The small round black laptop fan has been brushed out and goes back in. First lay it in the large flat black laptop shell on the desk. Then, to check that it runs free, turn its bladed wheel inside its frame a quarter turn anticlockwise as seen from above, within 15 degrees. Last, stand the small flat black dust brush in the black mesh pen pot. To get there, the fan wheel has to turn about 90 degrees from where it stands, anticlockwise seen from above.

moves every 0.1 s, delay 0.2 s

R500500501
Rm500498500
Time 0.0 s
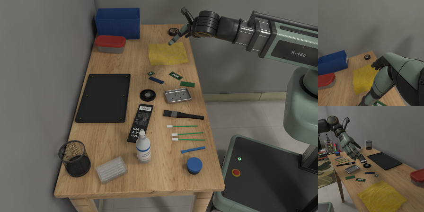C545 R523636480438572530548504588096t515488623i521606624m504606625r487607622e568604434

Ri498500500m500481499r500489501
Ri496500500m500456485r500458494
Ri495500500m502444462r502436467
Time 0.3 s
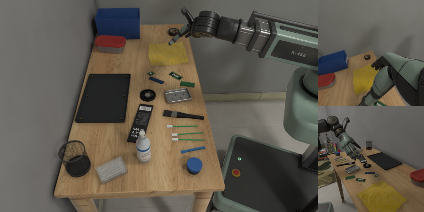C545 R523636480438572530548504588096t515488623i521606624m504602625r487605622e568604434

Rm502457456r503447447
Ri498500500m502481467r502475456
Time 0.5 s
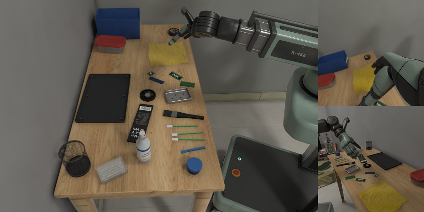C545 R523636480438572531547504588081t515488623i518606624m504563611r488565615e568604434

Rm501495486r501496477
Rm500498493r500499493
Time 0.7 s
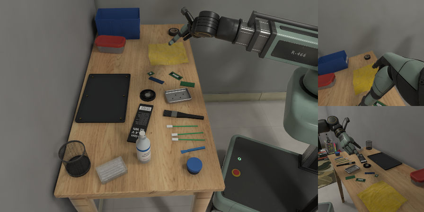C545 R523636480438572531548504588071t515488623i516604624m506544582r490539575e568604434

Ri499500500m500500495r500500495
R496504497500497500500t500503501i499496501r500501496
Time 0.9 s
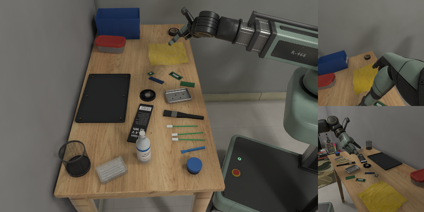C545 R523636480438572531548504588071t515488623i516605624m506543578r490539570e568604434

R491513492500492500500t500505501
R485524484501486501500t500504501i500496501
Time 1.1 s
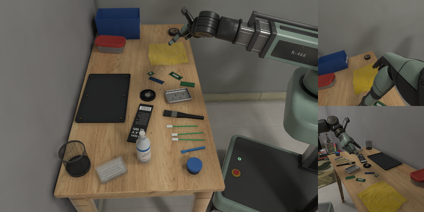C545 R523636479437572530546504589069t515489623i515603625m506544574r490540566e568604434

R481533478501481501500t500504501i500497501
R480539473501477502500t500504501i500495501
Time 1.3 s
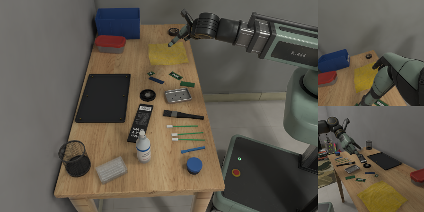C545 R521639478436572526541503591065t515492624i515601625m506544574r490540566e569607433

R481541470501475502500t500502500i500499500
R482542470501474502500
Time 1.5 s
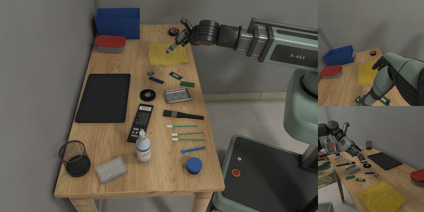C545 R518645473433571519530503595063t515494625i515599626m506544574r490540566e570612432

R483542470501474502500
R483541471501474502500
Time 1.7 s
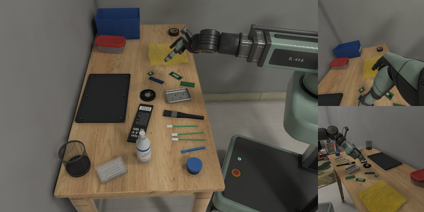C545 R514652468430570510516502599061t515495625i515599625m506544574r490540566e573618431

R483540471501474502500
R482539473501473502500
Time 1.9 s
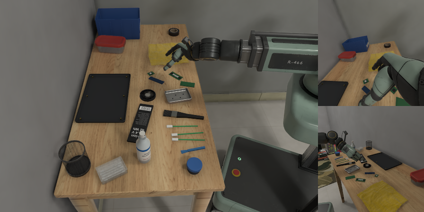C545 R511660461428569498498501600062t515494624i515599625m506544574r490540566e574624430

R481538474501474502500
R480535478501478501500
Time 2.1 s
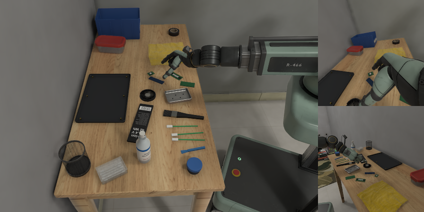C545 R509665457428569490487501599062t515494624i515599625m506544574r490540566e575629431

R479531481501485501500
R483523486501491500500
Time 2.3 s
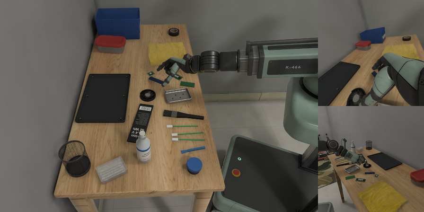C545 R506671453429568481474500597062t515494624i515599625m506544574r490540566e575634432

R489513492
R495506497500498500500
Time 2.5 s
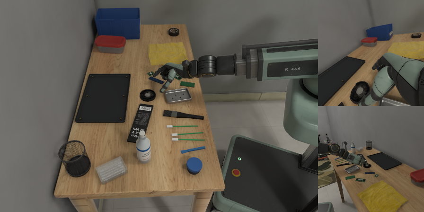C545 R502676450431568477468499595062t515494624i515599625m506544574r490540566e573638432

hold
hold
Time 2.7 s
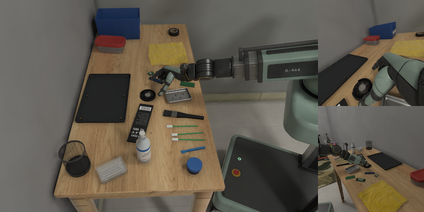C545 R501677449431568477467499594062t515494624i515599625m506544574r490540566e572639432

hold
hold
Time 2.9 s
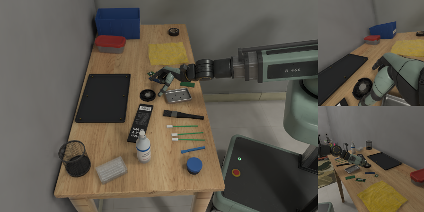C545 R501677449431568476466499594062t515494624i515599625m506544574r490540566e572639432

hold
R500499501
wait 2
R498499501
R493502499
R486507496
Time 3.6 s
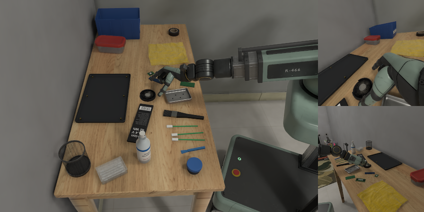C545 R501677449431568476466499594062t515494624i515599625m506544574r490540566e572639432

R482512494
R480516494
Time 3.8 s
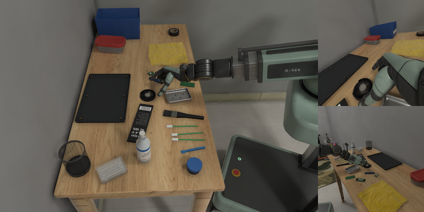C545 R500678449431568476466499594062t515494624i515599625m506544574r490540566e570640431

R484517495
R489516497
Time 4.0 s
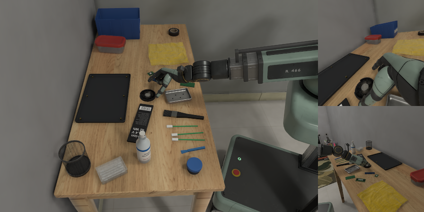C545 R497680448431568476466499594062t515494624i515599625m506544574r490540566e567642431

R494513498
R496509499
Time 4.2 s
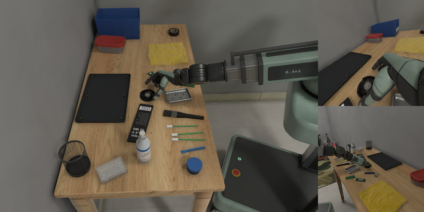C545 R494683447431568476466499594062t515494624i515599625m506544574r490540566e564644430

R498506500
hold
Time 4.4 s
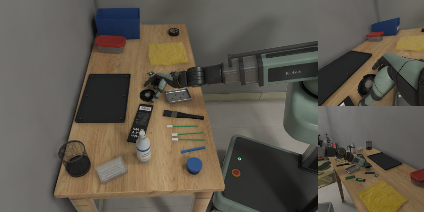C545 R493685447431568476466499594062t515494624i515599625m506544574r490540566e564646430

hold
hold
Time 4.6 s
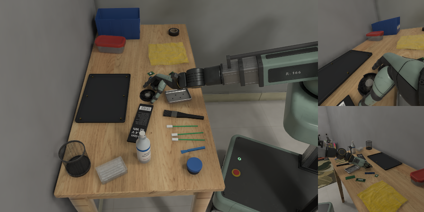C545 R493686446431568476466499594062t515494624i515599625m506544574r490540566e563646430

hold
Rt500504500i500496500
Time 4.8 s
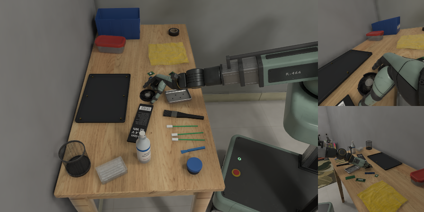C545 R493686447431568476466499594059t515496624i515597625m506544574r490540566e563647430

Rt500506500i500494500
hold
Rt499505500i500495500
Rt499506500i500495500
Ri500495500
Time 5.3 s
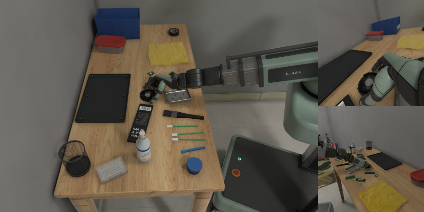C545 R493686447431568476466499594052t515501624i515592625m506544574r490540566e563647430

Rt500505500i500495500
Rt500505500i500495500
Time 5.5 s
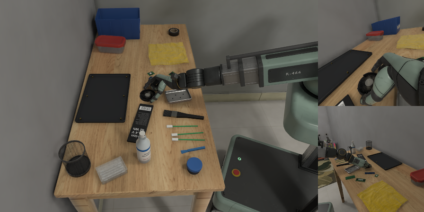C545 R493686447431568476466499594047t515504624i515589625m506544574r490540566e563647430

Rt500502500i500498500
Rt501506500i501494500m500500498r500500498
Rm500500497r500500497
Rt500507500i500493500m500500497
Rt500507500m500500497r500500497
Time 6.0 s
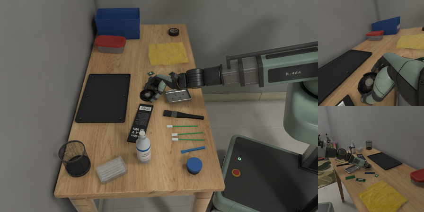C545 R493686447431568476466499594045t515506624i515587625m506544571r490541563e563647430

Rm500500497r500500497
Rm500500497
Rm500500497r500501498
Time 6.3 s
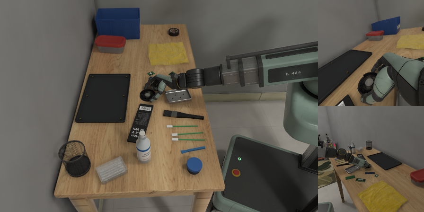C545 R493686447431568476466499594045t515506624i515587625m506544570r490541562e563646430

R499498500
R494490500500501500500
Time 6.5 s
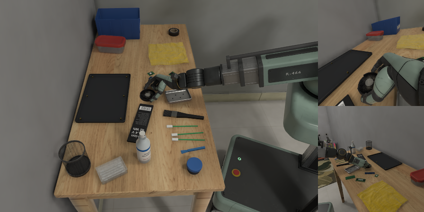C545 R493686447431568476466499594045t515506624i515587625m506544568r490541560e563646430

R487480500500503500500
R471471499500509500500t500507500i501493500r500500499
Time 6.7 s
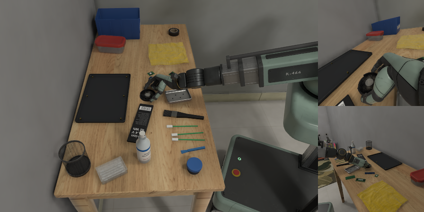C545 R493685446431568476467499594044t515507624i515586625m506544567r490541560e563646430

R456468497500515500500t500506500i500494500
R442472496500519500500t500505500i500494500
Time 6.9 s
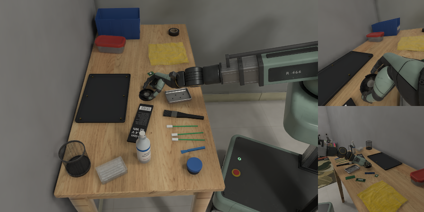C545 R490681447430568479470499595036t515512624i515581625m506544567r490542560e560643429

R444480496500519500500t500500501i500498500m500500508r500499507
R461489498t500502500i500497500
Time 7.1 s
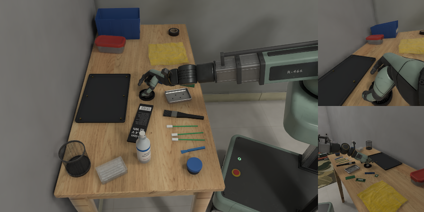C545 R478675446428569488482499598029t515516624i515577625m506544567r490541559e550639425

Rt500504500i500496500r500499506
Rm500500502
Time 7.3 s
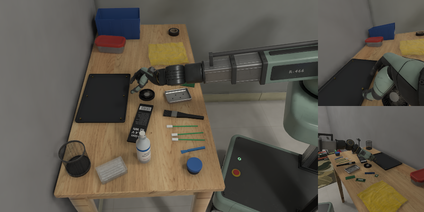C545 R473674446428569492488499599030t515515625i515577625m506544573r490540564e540637422

Rt500505500i500496500
R500499500t500504500i500496500
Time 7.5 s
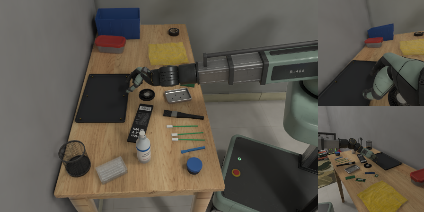C545 R471674446428569494490499600025t515518624i515574625m506544574r490540566e538637421

Rt500504500i500496500
R500500501t500504500i500496500
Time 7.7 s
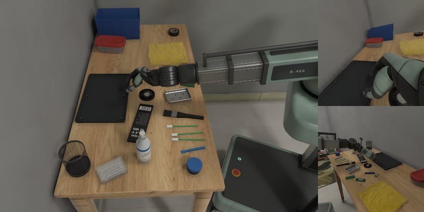C545 R471674446427569494490499600022t515521624i515572625m506544574r490540566e538637421

Rt500505500i500496500
Ri500496500
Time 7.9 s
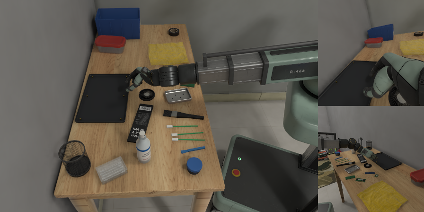C545 R471674446427569494490499599018t515523624i516569625m506544574r490540566e538637421

Rt500505500i500496500
Rt500505500i500496500
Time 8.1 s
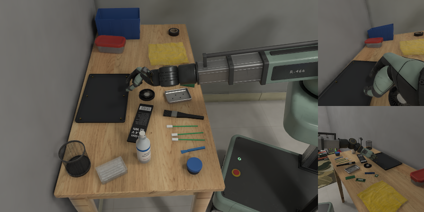C545 R471674446427568494490499599015t515526625i516567625m506544574r490540566e538637421

Rt500505500i500496500
Rt500505500i500496500
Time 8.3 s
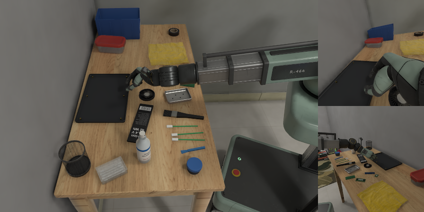C545 R471674446427568494490499599011t515528625i516565625m506544574r490540566e538637421

Rt500505500i500496500
Rt500505500i500495500
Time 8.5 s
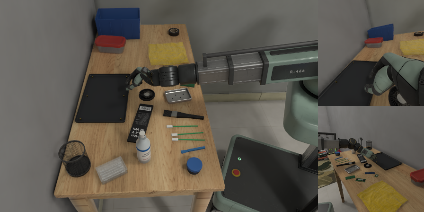C545 R471674446427569494490499599007t515531625i516563625m506544574r490540566e538637421

Rt500505500i500495500
Rt499505500i500495500
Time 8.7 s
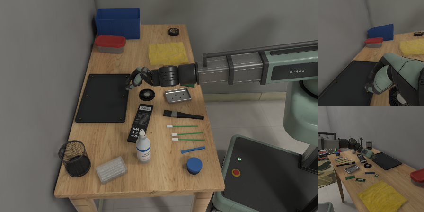C545 R471674446427569494490499599001t515535625i516559626m506544574r490540566e538637421

Rt500505500i501495500
Rt500505500i501495500
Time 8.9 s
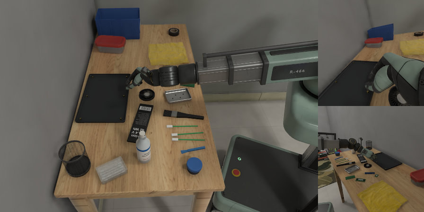C545 R471674446427569494490499599000t515537625i516557626m506544574r490540566e538637421

R506499501500499500500t500495500i499504500
R515499502500496500500t500490500i499509500
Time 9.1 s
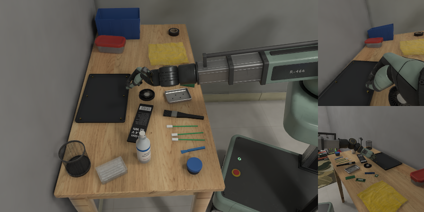C545 R471674446427569494490499599000t515540625i516554626m506544574r490540566e538637421

R527500503500493500500t500487500i499513500
R537502504500490500500t500487500i499513500
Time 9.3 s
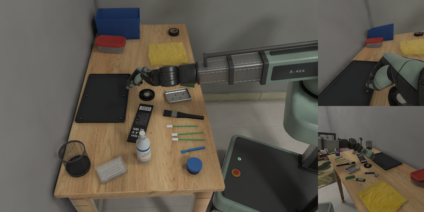C545 R473674446428569493489499599000t515536625i516558626m506544574r490540566e540637421

R543505505499488500500t500488500i499512500
R545508506499487500500t500488500i500512500
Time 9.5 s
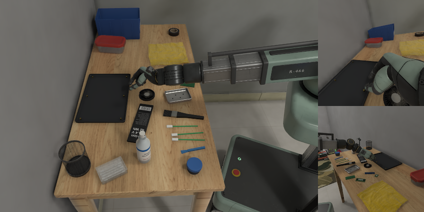C545 R478674446428569489484499599012t515528625i516566626m506544575r490540566e546637423

R542511506500488500500t500488500i500512500
R534514506500490501500t500488500i500512500
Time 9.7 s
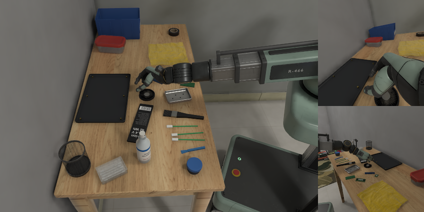C545 R485675447429569484477499597022t515521625i515573626m506544575r490540566e555638427

R524514505500493500500t500488500i500511500
Rt500488500i500511500
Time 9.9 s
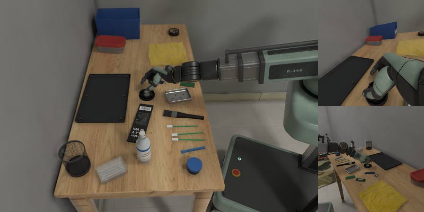C545 R492677448430568479471499596033t515514625i515581626m506544575r490540566e562640429

R506504502500498500500t500488500i500511500
Rt500488500i500511500
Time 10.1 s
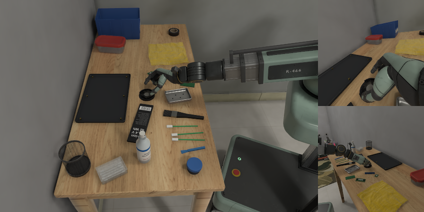C545 R495679448431568477468499595044t515507625i515587626m506544575r490540566e565641431

R500500501t500491499i500509499
hold
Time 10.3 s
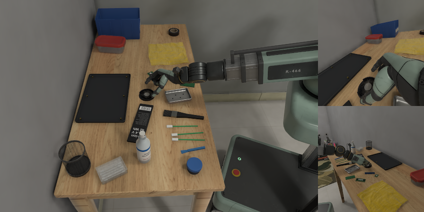C545 R495679448431568477467499594055t515499625i515595626m506544575r490540566e566641431

R499501501i500502500
R496506499t500499500
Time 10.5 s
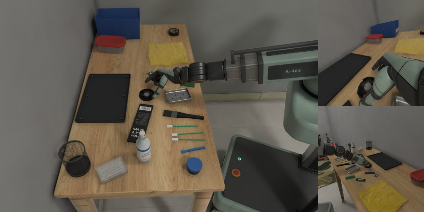C545 R495680448431568477467499594062t515495624i515599625m506544575r490540566e566641431

R492511498
R491515497
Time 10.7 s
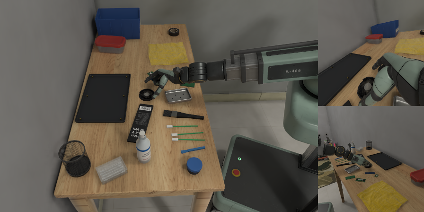C545 R495680448431568477467499594063t515494624i515601625m506544575r490540566e565642431

R493515498
R496513499
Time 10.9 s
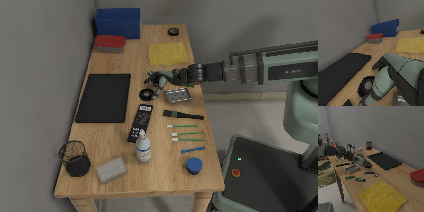C545 R493682448431568477467499594063t515494624i515600625m506544575r490540566e564644431

R498510500
hold
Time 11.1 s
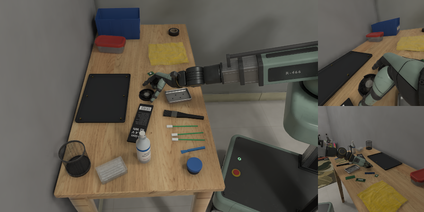C545 R492685447430568477467499594063t515494624i515600626m506544575r490540566e563646430

hold
hold
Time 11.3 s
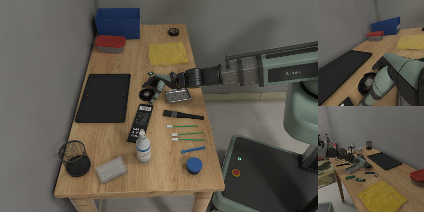C545 R492686447430568477467499594063t515494624i515600626m506544575r490540566e562647430

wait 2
Rt500502500
Rt500505500i500497500
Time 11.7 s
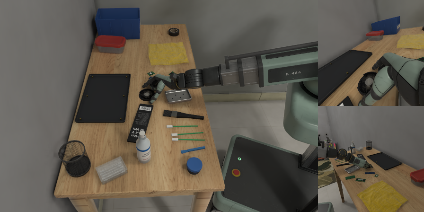C545 R492686447431568477467499594063t515494624i515600626m506544575r490540566e562647430

hold
Rt499505500i500497500
Rt499505500i500497500
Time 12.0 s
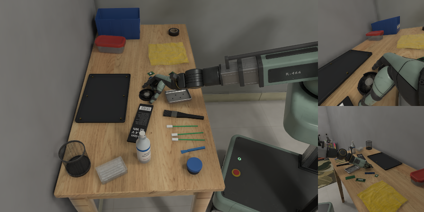C545 R492686447431568477467499594058t516497624i515597626m506544575r490540566e562647430

Rt499505500i500496500
Rt499506500
Rt499505500i500497500
Rt499505500i500497500
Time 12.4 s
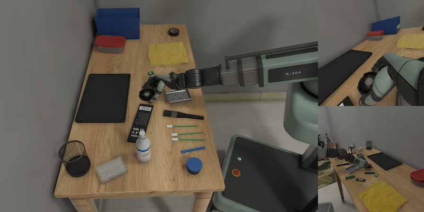C545 R492686447431568477467499594049t516504624i515591626m506544575r490540566e562647430

Rt499505500i500497500
Rt499505500i500497500
Rt499505500i500497500
Rt499501500i500501500
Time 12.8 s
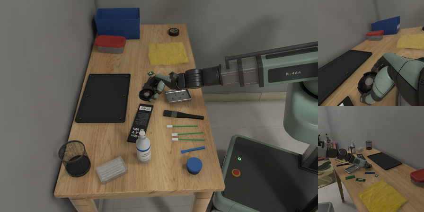C545 R492686447431568477467499594046t516506624i515590626m506544575r490540566e562647430

Rt499506500i500496500m500500498r500500498
Ri500495500m500500497r500500497
Rm500500497
Rt499507500i500494500m500500497r500500497
Rm500500497r500500497
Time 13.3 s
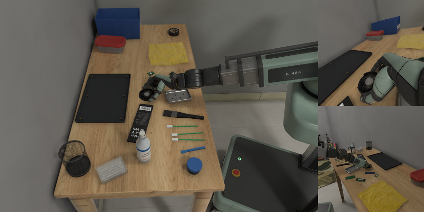C545 R492686447431568477467499594045t516506624i515589625m506544572r490540563e562647430

Rm500500497
Rm500500497r500501498
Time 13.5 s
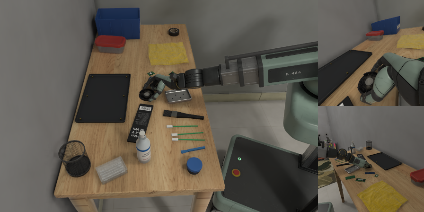C545 R492686447431568477467499594045t516507624i515589625m506544570r490540562e562647430

hold
R496495500
R491485500500501500500
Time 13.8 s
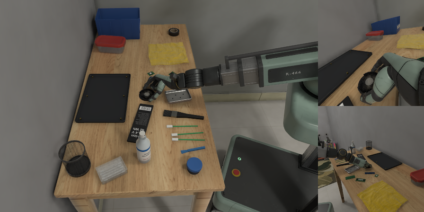C545 R492686447431568477467499594045t516507624i515589625m506544567r490541560e562647430

R480476499500505500500
R465469498500512500500
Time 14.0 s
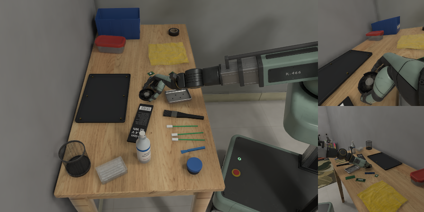C545 R491684447430568477468499595044t515507624i515589625m506544567r490541560e562646430

R449469496500518500500
R437474495500522500500
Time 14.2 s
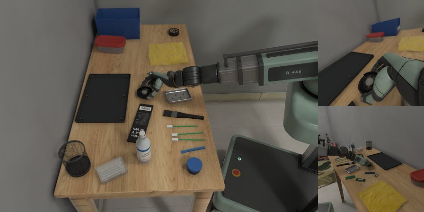C545 R487680447430568480472499596044t515507624i515589625m506544567r490541560e557642429

R431484494500523500500
R429496494500523501500
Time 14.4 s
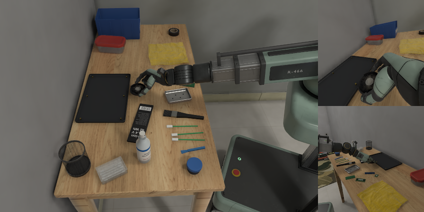C545 R478676446428569488483499599044t515507624i515589625m506544567r490541560e546639424

R432507494500521501500
R439517494500518501500
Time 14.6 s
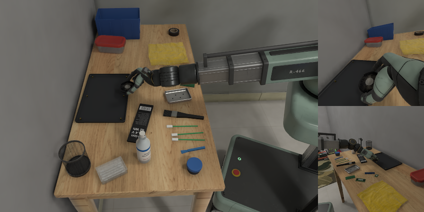C545 R466675446427569498496499600044t515507624i515589625m506544567r490541560e531638419

R451522495500513500500
R466524497
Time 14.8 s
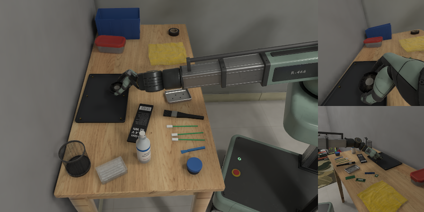C545 R455677445427568506507499600044t515507624i515589625m506544567r490541560e518641415

R480521499
R490517500
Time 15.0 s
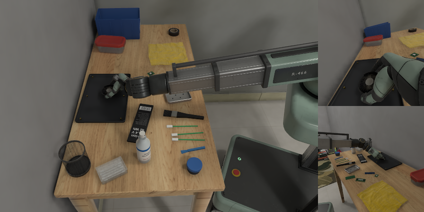C545 R448682444428568510513499599044t515507624i515589625m506544567r490541560e509644413

R496511500
hold
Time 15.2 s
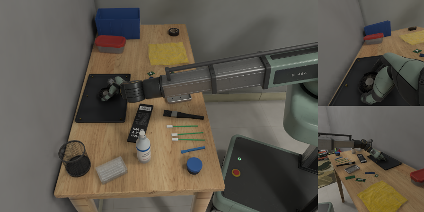C545 R447684444428568510513499599044t515507624i515589625m506544567r490541560e506647412

hold
hold
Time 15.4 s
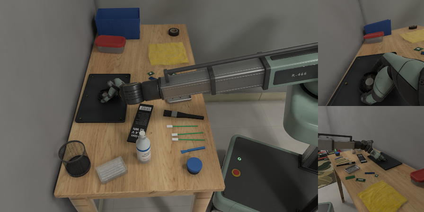C545 R446685444428568510513499599044t516507624i515589625m506544567r490541560e506648412

hold
hold
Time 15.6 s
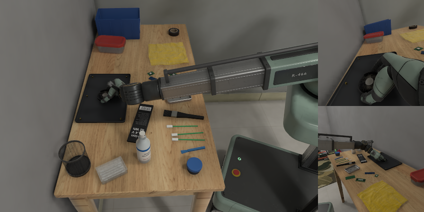C545 R446685444428568510513499599044t516507624i515589625m506544567r490541560e506648412

Rt500503500i500497500
Rt499500500i500500501
Rt500499500i500501500
hold
Rt500499500i500501500
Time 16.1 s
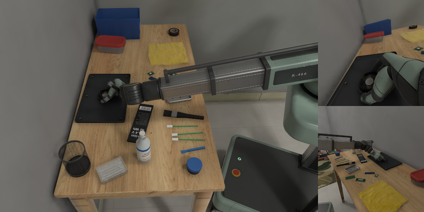C545 R446685444428568510513499599045t516506624i515590626m506544567r490541560e506648412

Rt500498500
Rt499494500i500505500
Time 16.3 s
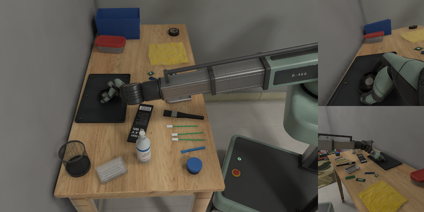C545 R446685444428568510513499599046t516506624i515591625m506544567r490541560e506648412

Rt499489500i500509500m500500503r500499503
Rt498487500i500511499m500500505r500499504
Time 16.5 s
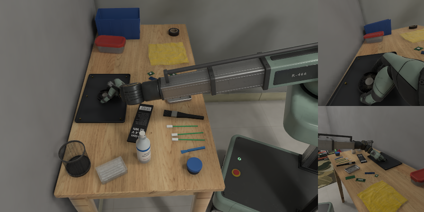C545 R446685444428568510513499599051t517503624i515594626m506544567r490541560e506648412

Rt498485498i500509498m500500506r500499505
Rt499487496i501505498
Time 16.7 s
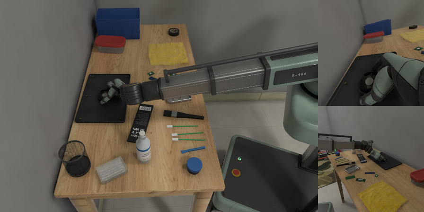C545 R446685444428568510513499599061t516495625i515600625m506544570r490540562e506648412

Rt500495498r500500502
R500499501t501500500i500503499m500500501
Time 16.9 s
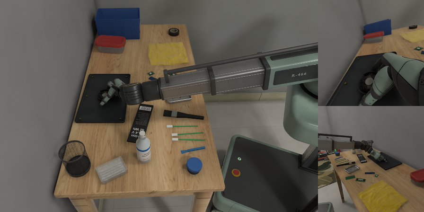C545 R446685444428568510513499599071t515487623i515603625m506544573r490540565e506648412

Rt500503501
hold
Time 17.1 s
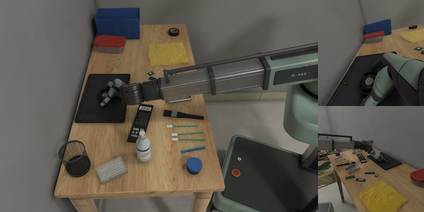C545 R446685444428568510513499599072t515486622i516602625m506544574r490540565e506648412

hold
hold
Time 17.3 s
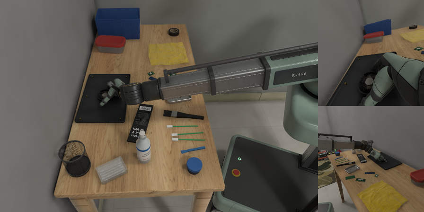C545 R446685444428568510513499599071t515488623i515605624m506544574r490540566e506648412

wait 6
R500499501
hold
hold
hold
hold
R501491499498500500500
R501484497496500501500
R503477490490500502500
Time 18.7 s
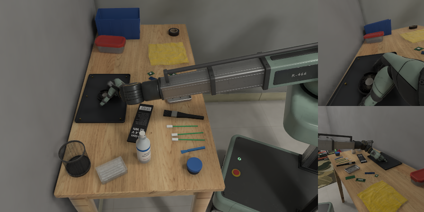C545 R446685444428568510513499599071t515488623i515605624m506544574r490540566e506648412

R505477483486500502500
R507484476484500502500
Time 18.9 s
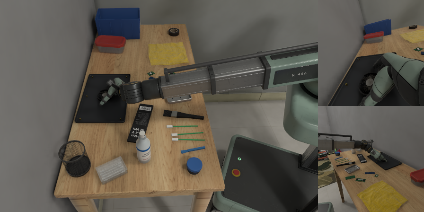C545 R446681443427568508513503599071t515488623i515605624m506544574r490540566e507644412

R507493474486500502500
R506504479490500501500
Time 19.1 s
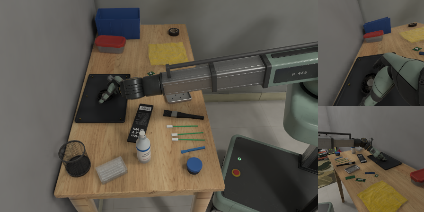C545 R447679440426568503513510599071t515488623i515605624m506544574r490540566e508639412

R504511486
R502513493
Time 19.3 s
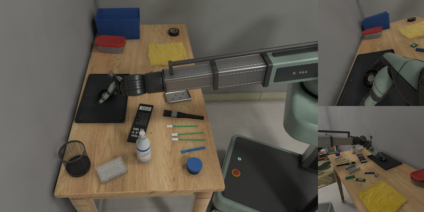C545 R449678435426567497513519597071t515488623i515605624m506544574r490540566e510638410

R501511498
R499507501
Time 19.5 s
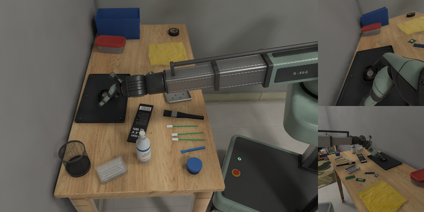C545 R449680433426567496513521597071t515488623i515605624m506544574r490540566e510639409

R498504504
R494503507
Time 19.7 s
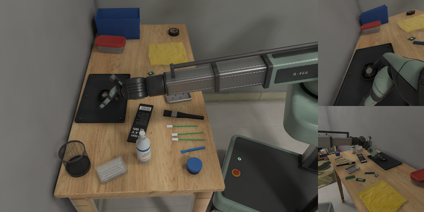C545 R449681433426567496513521597071t515488623i517605624m506544574r490540566e510641409

R491502508
R487502508
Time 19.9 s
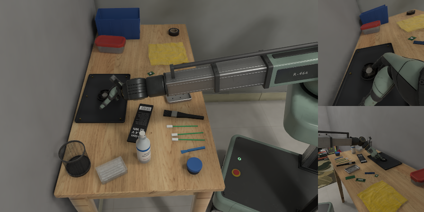C545 R449682434426567496513520597071t515488623i517605624m506544574r490540566e510641409

R485502507i496500499
R484502504
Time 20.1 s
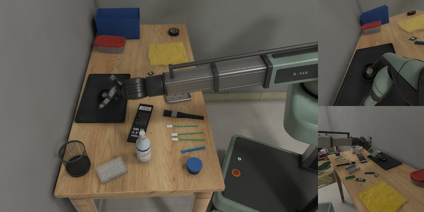C545 R447682435426567496513520597071t515488623i518606624m506544574r490540566e508641410

R485501501i495500499
R487502498
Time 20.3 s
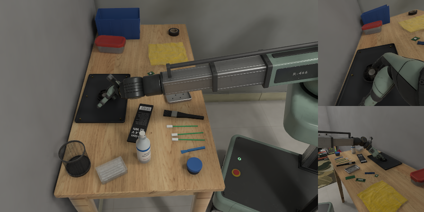C545 R445682436426567496513520597071t515488623i517605624m506544574r490540566e505641411

R489502497
R492502497i495503498
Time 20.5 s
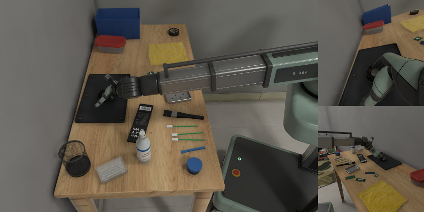C545 R442682435426567496513520597070t515488623i516603625m506544574r490540566e503641411

R494502498i495504498
hold
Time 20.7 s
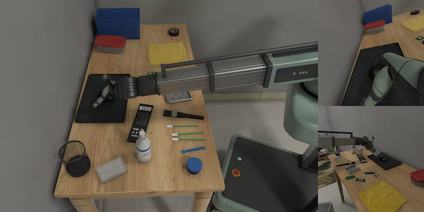C545 R441682435426567496513520597070t515488623i516603625m506544574r490540566e502641410

R498502500
R499500501i496502498
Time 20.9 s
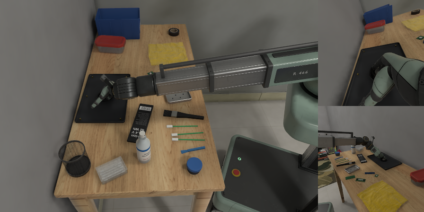C545 R440681434426567497513520597071t515488623i515606624m506544574r490540566e501641409

R500496501
R505489501i497501499
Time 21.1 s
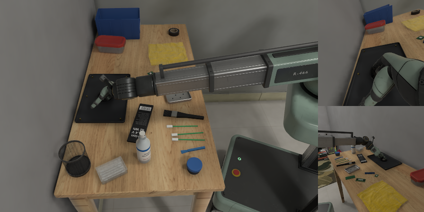C545 R440681434426567497513520597072t515488623i514607623m506544574r490540566e501641409

R513481499
R527475497499500497500i502502499
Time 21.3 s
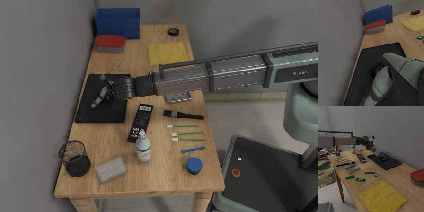C545 R440680434426567496513520597071t515488623i512604624m506544574r490540566e501640409

R539473494500499492500i503501500
R548477492500499487500i503501500
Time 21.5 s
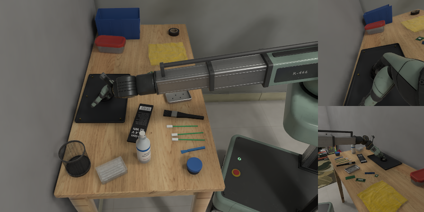C545 R442678434426567496513521597071t515488623i511605623m506544574r490540566e504636409

R549481491500499485500
R537488494500499488500i501503499
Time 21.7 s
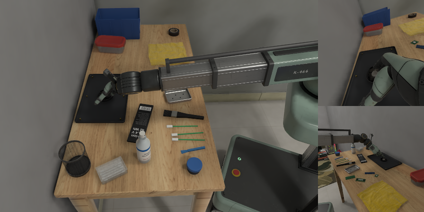C545 R449674433429570496514520597070t515488623i514603624m506544574r490540566e510631408

hold
hold
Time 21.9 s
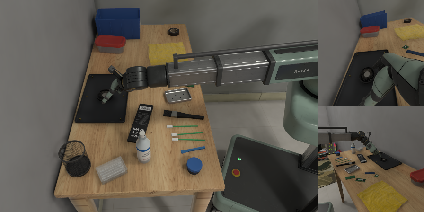C545 R457671431435576495515519597070t515488623i515603625m506544574r490540566e514627407

hold
hold
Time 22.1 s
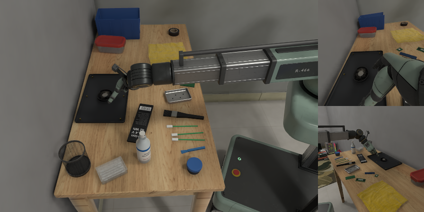C545 R461670431438578495515518597070t515488623i515603624m506544574r490540566e515626407

hold
hold
hold
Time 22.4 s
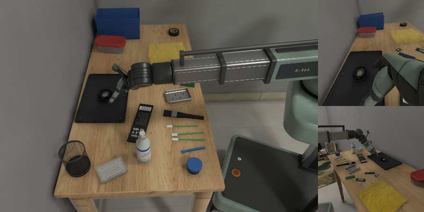C545 R461670431438579495515518597071t515488623i515604624m506544574r490540566e515626407

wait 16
R510497498500500496500t500507502i500499501
R520494495501499491500t500510501i500495501
R535491492501499485500t500513501i500492501
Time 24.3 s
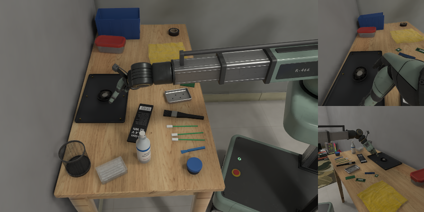C545 R462670430440580495515518597067t515491624i515603624m506544574r490540566e516626407

R546489490501499480500t500512500i500490500
R554490488500499477500t500511500i500490500
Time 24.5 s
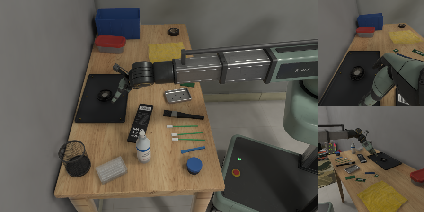C545 R468669429447585496516515597056t515499624i515597625m506544574r490540566e518623406

R558492487500498475500t500511500i500490500
R560495486500498474500t500512500i500490500
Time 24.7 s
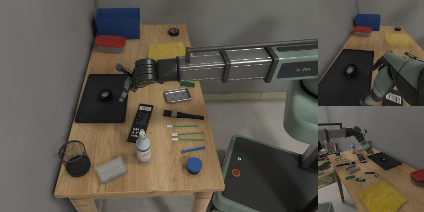C545 R475668428455589496517513598048t515504624i515592625m506544574r490540566e521620405

R561498486501498474500t500505500i500489500
R562503486501498473500t500504500i500495500
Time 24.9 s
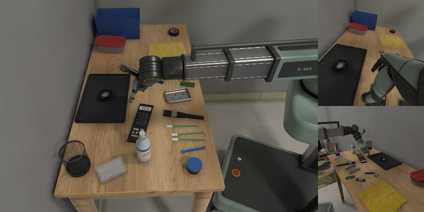C545 R485667425468595495518511598039t515511624i515586625m506544574r490540566e525617403

R562508485501498473500t500503500i500495500
R560515486500498474500i500496500
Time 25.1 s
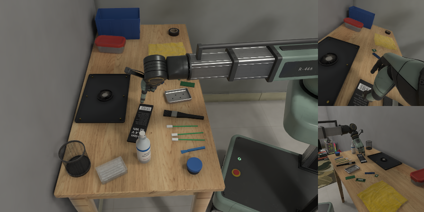C545 R495667423482598496518507598033t515514624i515580625m506544574r490540566e528616401

R557521487500499475500t500499500i500499500
R545526490500499479500t501509499i501489499m500500499r500500499
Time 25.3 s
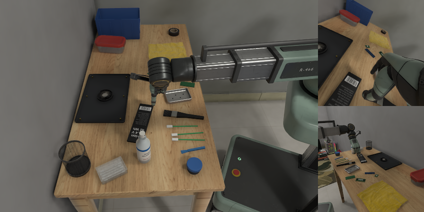C545 R506669421496600496518504598030t515516624i515579625m506544574r490540566e531617399

R531527493500499484500t500501500i500499500m500500501r500500501
R517520497t500507499i500493499m500500499r500501500
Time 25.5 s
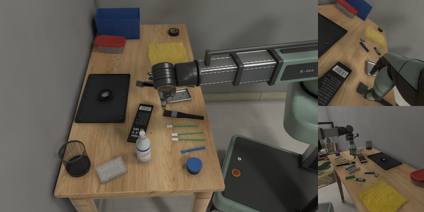C545 R516675418511599497517501598025t515519624i516574625m506544574r490540565e534621397

R508511499500500495500t499497501i499504501m500500501r500500501
hold
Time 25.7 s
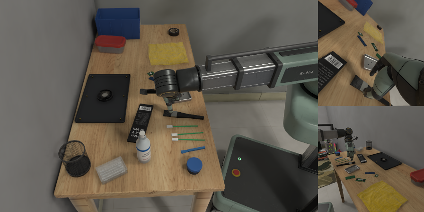C545 R519677418515599497517500599024t515520624i516574625m506544574r490540566e534625396

hold
hold
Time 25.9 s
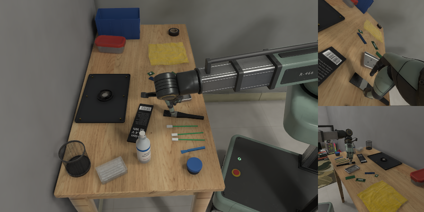C545 R519679418517598497517500598027t515518625i515576626m506543574r490540566e534626396

hold
R500506500
R500513500
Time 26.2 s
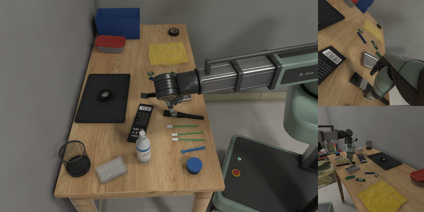C545 R519679418517598497517500598028t515517625i515576626m506543574r490540566e534626396

R500517500
R500517500
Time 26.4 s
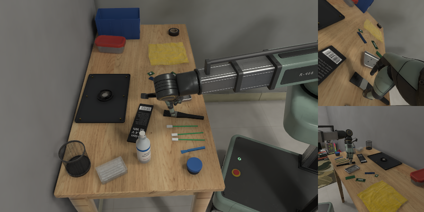C545 R519681418517598497517500598028t515517625i515576626m506543574r490540566e534627396

R500514500
R500510501
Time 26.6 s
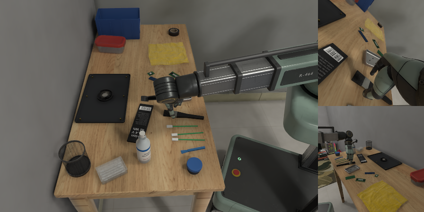C545 R519683418517598497517500598028t515517625i515576626m506543574r490540566e534630396

R500506501
hold
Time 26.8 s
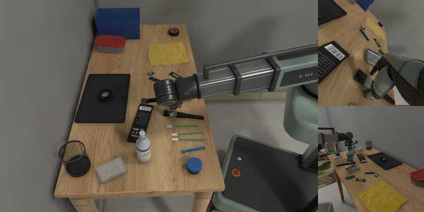C545 R519685417517598497517500598028t515517625i515576626m506543574r490540566e534631396

hold
Rt500504500i500497500
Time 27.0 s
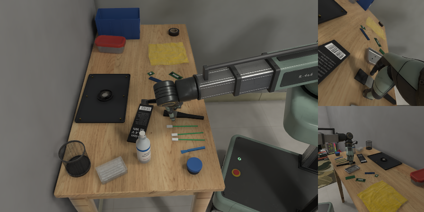C545 R519686418517598497517500598028t514517625i515576626m506543574r490540566e534632396

Rt500508500i500494500
hold
Rt501507499i500493499
Rt501506499i500492499
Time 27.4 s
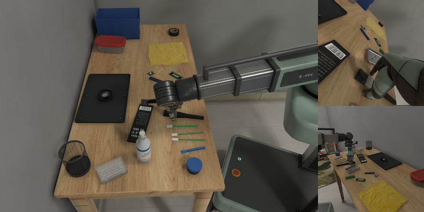C545 R519686418517598497517500598022t514522625i515574626m506543574r490540566e534632396

Rt501506500
Rt501504500
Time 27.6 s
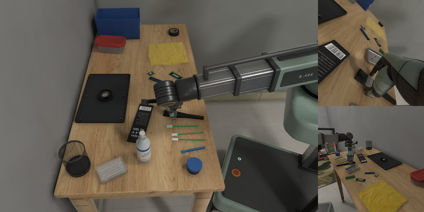C545 R519686418517598497517500598018t514524624i515570625m506543574r490540566e534632396

Rt501505500
Rt501503499i501496499m500500499
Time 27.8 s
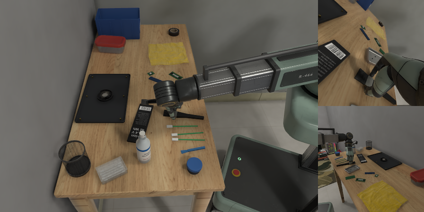C545 R519686417517598497517500598015t514525625i515568625m506543574r490540566e534632396

Rt501508498i501492498m500500497r500500497
Rt502510497i502490498
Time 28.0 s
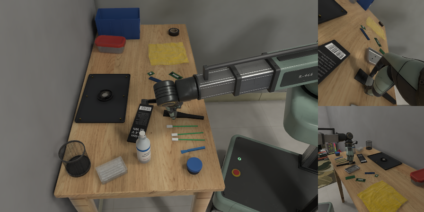C545 R519686417517598497517500598015t514526625i515568625m506543574r490540566e534632396

Rm500500497r500500497
Rm500500497r500500497
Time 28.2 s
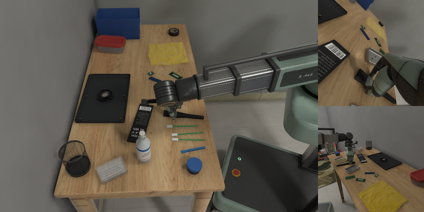C545 R519686417517598497517500598014t514526624i515567625m506544572r490540564e534632396

Rt501510498i501491498m500500497r500500497
Rm500500497
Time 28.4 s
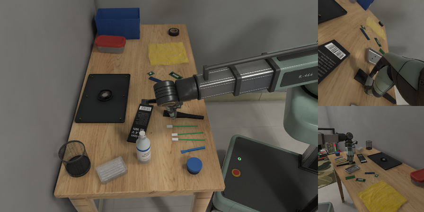C545 R520686417517598497517500598014t515526624i515567625m506544570r490540562e534632396

Rm500500497r500500497
hold
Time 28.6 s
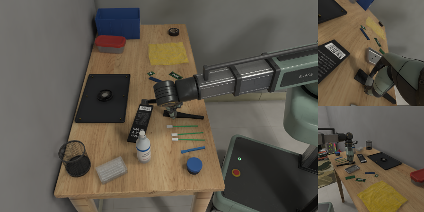C545 R520686418517598497517500598014t515526624i515567625m506544568r490540561e534632396

R497495499m500500497r500501497
R493485497
R486471491500499503500t501509498i501493498m500500497r500501498
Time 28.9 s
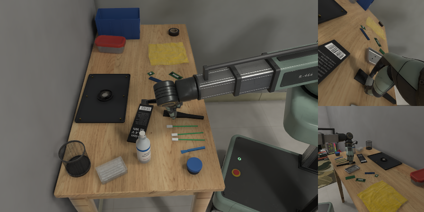C545 R519686417517598497517500598014t515526624i515567625m506544566r490540558e534632396

R478458485500499507500t501505499i500496499m500501498r500501499
R470450479500497513500t501504499m500501501r500501501
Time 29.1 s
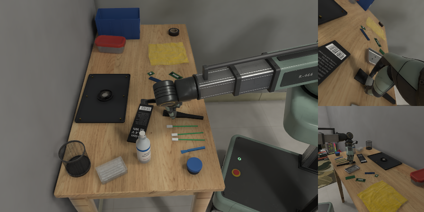C545 R518683417517598497517500598014t515526624i515567625m506544565r490541557e533629395

R465447476500496519500r500500502
R462447473500495522500t500505499m500500503
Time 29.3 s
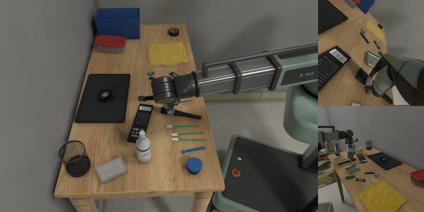C545 R514677414513599497517501599014t515526624i515567625m506544563r490542557e531622392

R461448472500495524500t500506499i501494499
R459450470500495525500t500507499i501493499
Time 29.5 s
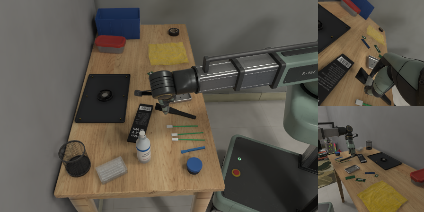C545 R508668410502600497514502599015t515526624i515567625m506544565r490542558e531615388

R458453469500495526500t500508498i501492498m500500499r500501499
R456456469500495526500t500509498i501491498m500501498r500501498
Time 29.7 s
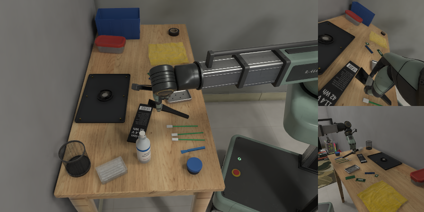C545 R499658404486599497510504599014t515526624i515567625m506544566r490541559e532608384

R455458468500494526500t501510498i502490498m500501497
R454461467500494525500
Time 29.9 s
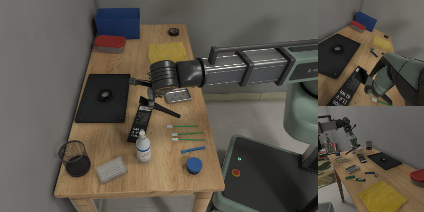C545 R494652400475597497507505600014t515526624i515567625m506544566r490542558e532604380

R453463466500494525500r500501499
R452467465499494526500
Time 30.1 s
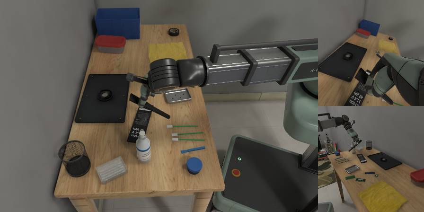C545 R484644393459591496502506600014t515527624i515567625m506545564r490542557e531600376

R451470465499494526500
R450474464500495526500
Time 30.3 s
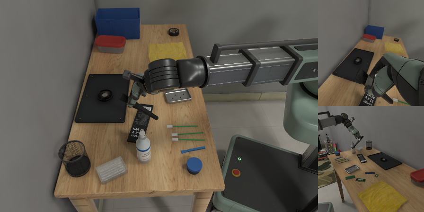C545 R478639389450586495499506600014t515527624i516567625m506545563r490543556e530599371

R449478464500495526500
R448483463500494526500
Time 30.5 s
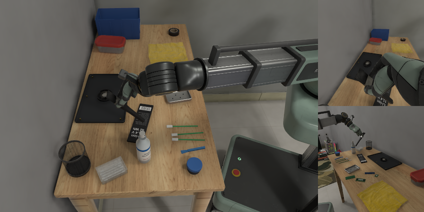C545 R469634383438578493495506600014t515527624i516567625m506545563r490543556e527599367

R447487462500494526500
R447493462500494525500
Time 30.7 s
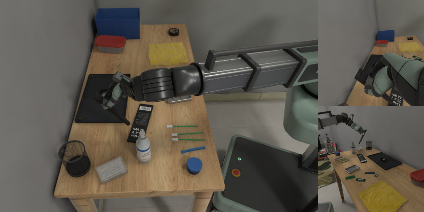C545 R458630375425566490491504600014t515527624i516567625m506545563r490543556e524600363

R447499462500494525500
R452504466500495521500
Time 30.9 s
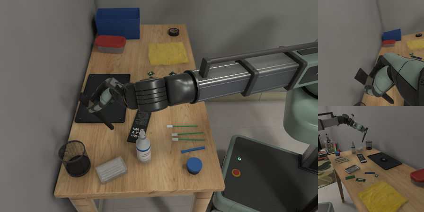C545 R452628370419558489488503599014t515527624i516567625m506545563r490543556e520604358

R460507472499496515500
R472506481
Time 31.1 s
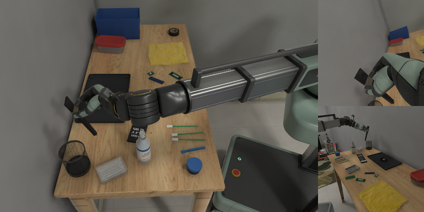C545 R443627364412546486485501599014t515527624i516567625m506545563r490543556e514609353

R485504490500499504500t501507498i500494498
Rt501504499i500496499m500499501r500499501
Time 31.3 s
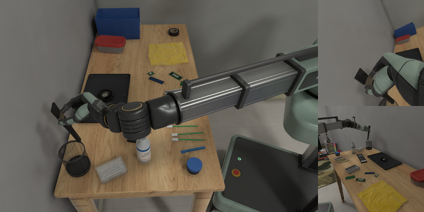C545 R436628359409539484483500599014t515527624i516567625m506545563r490543556e510613350

Rm500499502r500499502
Rm500499503r500498503
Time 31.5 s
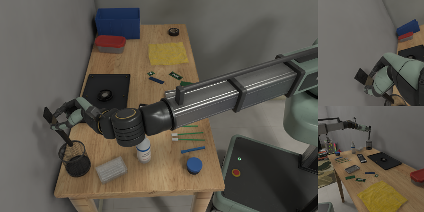C545 R434629357409537484482500598014t515527624i515567625m506545563r490543556e509614349

Rm500500503
R500501501
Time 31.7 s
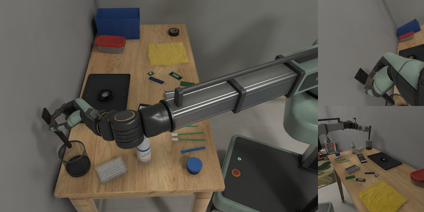C545 R434629357409537484482500598014t515526624i515568625m506544565r490542557e509614349

R499510501
R498521501500500499500
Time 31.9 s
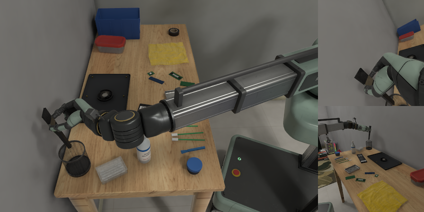C545 R434629357409537484482500598014t515526624i515568625m507544566r490541559e509614349

R496535501
R495546500500500498500
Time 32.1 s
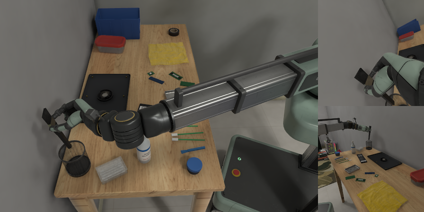C545 R433631357409537484482500598015t515526624i515568625m507544567r490541559e509616349

R495551500500500498500
R496550500500500498500
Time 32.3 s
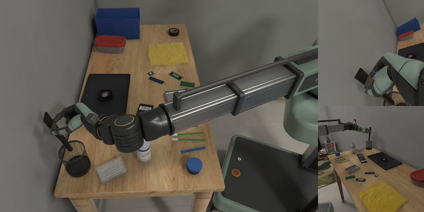C545 R433637357409538484482500598015t515526624i515568625m507544567r490541559e508622349

R497541500500500498500
R497531501
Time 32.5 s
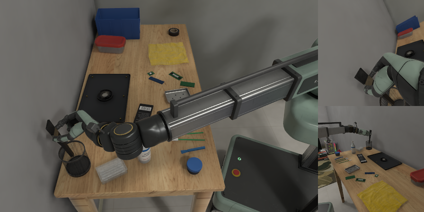C545 R432645357409539484482500598015t515526624i515568625m507544567r490541559e507629349

R498521501
R499514501
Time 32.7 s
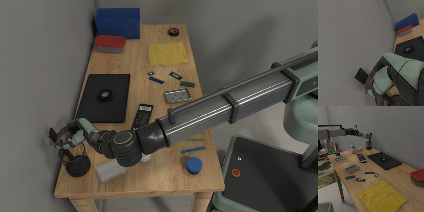C545 R431652357410539484482500598015t515526624i515568625m507544567r490541559e506634349

R499508501
hold
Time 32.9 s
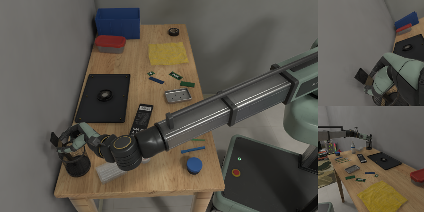C545 R431656357410540484482500598015t515526624i515568625m507544567r490541559e506636349

R500501501
hold
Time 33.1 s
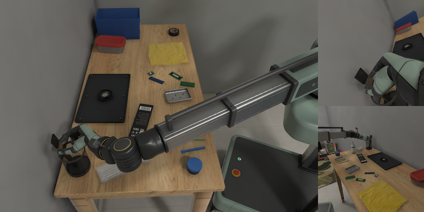C545 R431657357410540484482500598015t515526624i515568625m507544567r490541559e505637349

hold
hold
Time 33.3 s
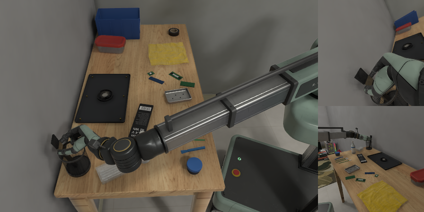C545 R431657357410540484482500598015t515526624i515568625m507544567r490541559e506637349

Rt500503499i500497499m500500501r500500501
Rt500501500i500499500m500500501
Rt500499500i500501500m500500499r500500499
Rm500500499r500500499
Rt500499500i500501500
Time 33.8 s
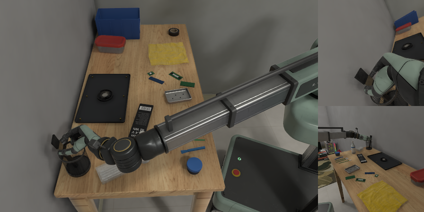C545 R431657357410540484482500598016t515525624i515569625m507544567r490541559e506637349

Rt500499500i500501500
Rt500497500i500503500
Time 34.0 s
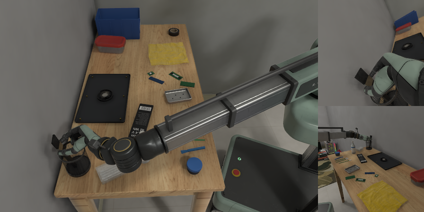C545 R431657357410540484482500598017t515525624i515569625m507544566r490541559e506637349

Rt500493500i500506500m500500503r500500502
Rt500491500i500508500m500499505r500499505
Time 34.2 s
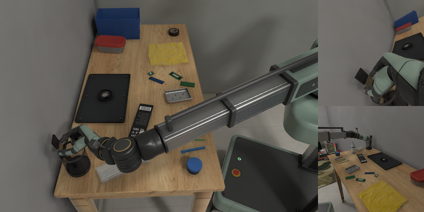C545 R431657357410540484482500598018t515524624i515570625m507544566r490541559e506637349

Rm500500506r500499505
Rr500499505
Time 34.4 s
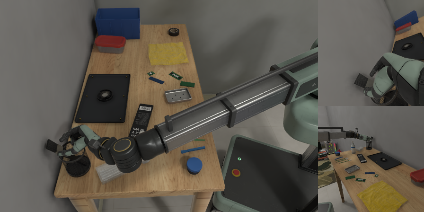C545 R431657357410540484482500598025t515519624i515575625m507544569r490541561e506637349

Rm500500503
R501498501
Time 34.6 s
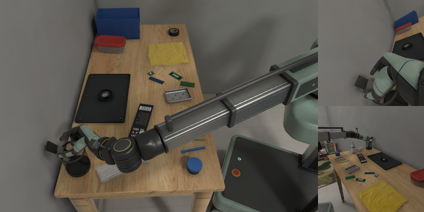C545 R431657357410540484482500598030t515516624i515578625m507544573r490540565e506637349

R509494502
R519488504
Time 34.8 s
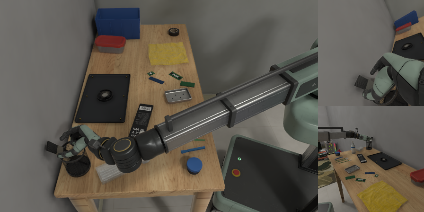C545 R431657357410540484482500598030t515515624i515578625m507543574r490540566e506637349

R530478506
R537470507
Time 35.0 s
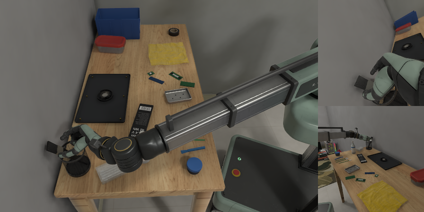C545 R433656357410540484482500598030t515515624i515578625m507543574r490540566e508636349

R538464508
R536463507
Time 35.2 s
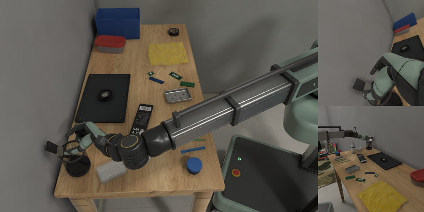C545 R439652358410540484482500598030t515515624i515578625m507543574r490540566e513632350

R528469506
R520476505
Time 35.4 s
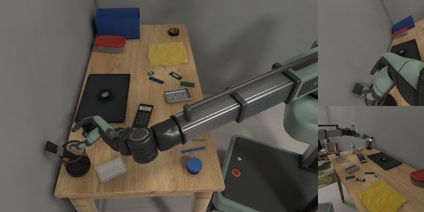C545 R445646359410540484482500598030t515515624i515578625m507543574r490540566e519627352

R511486503
hold
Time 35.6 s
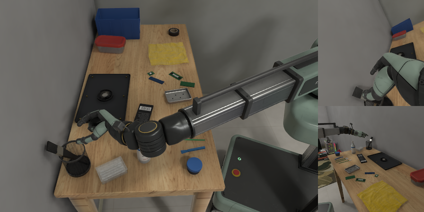C545 R449641360410540484482500598030t515515624i515578625m507543574r490540566e523623352

hold
hold
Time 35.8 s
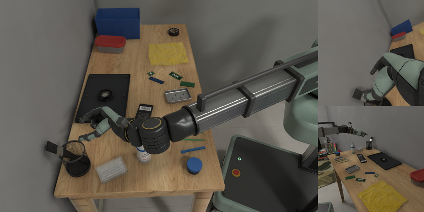C545 R450640360410540484482500598030t515515624i515578625m507543574r490540566e524622353

hold
hold
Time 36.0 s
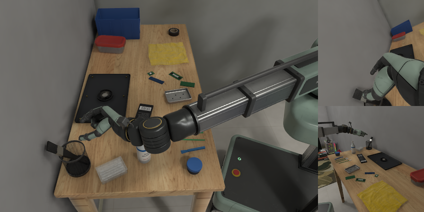C545 R450640360410540484482500598030t515515624i515578625m507543574r490540566e525622353

hold
hold
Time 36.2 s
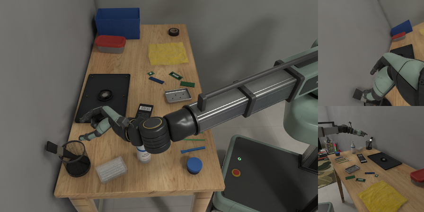C545 R450640360410540484482500598030t515515624i515578625m507543574r490540566e525622353

hold
hold
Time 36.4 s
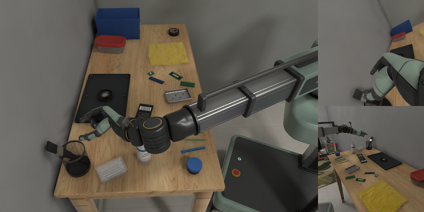C545 R450640360410540484482500598030t515515624i515578625m507543574r490540566e525622353

hold
hold
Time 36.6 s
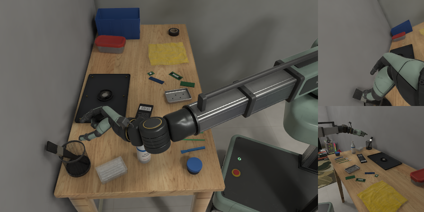C545 R450640360410540484482500598030t515515624i515578625m507543574r490540566e525622353

done
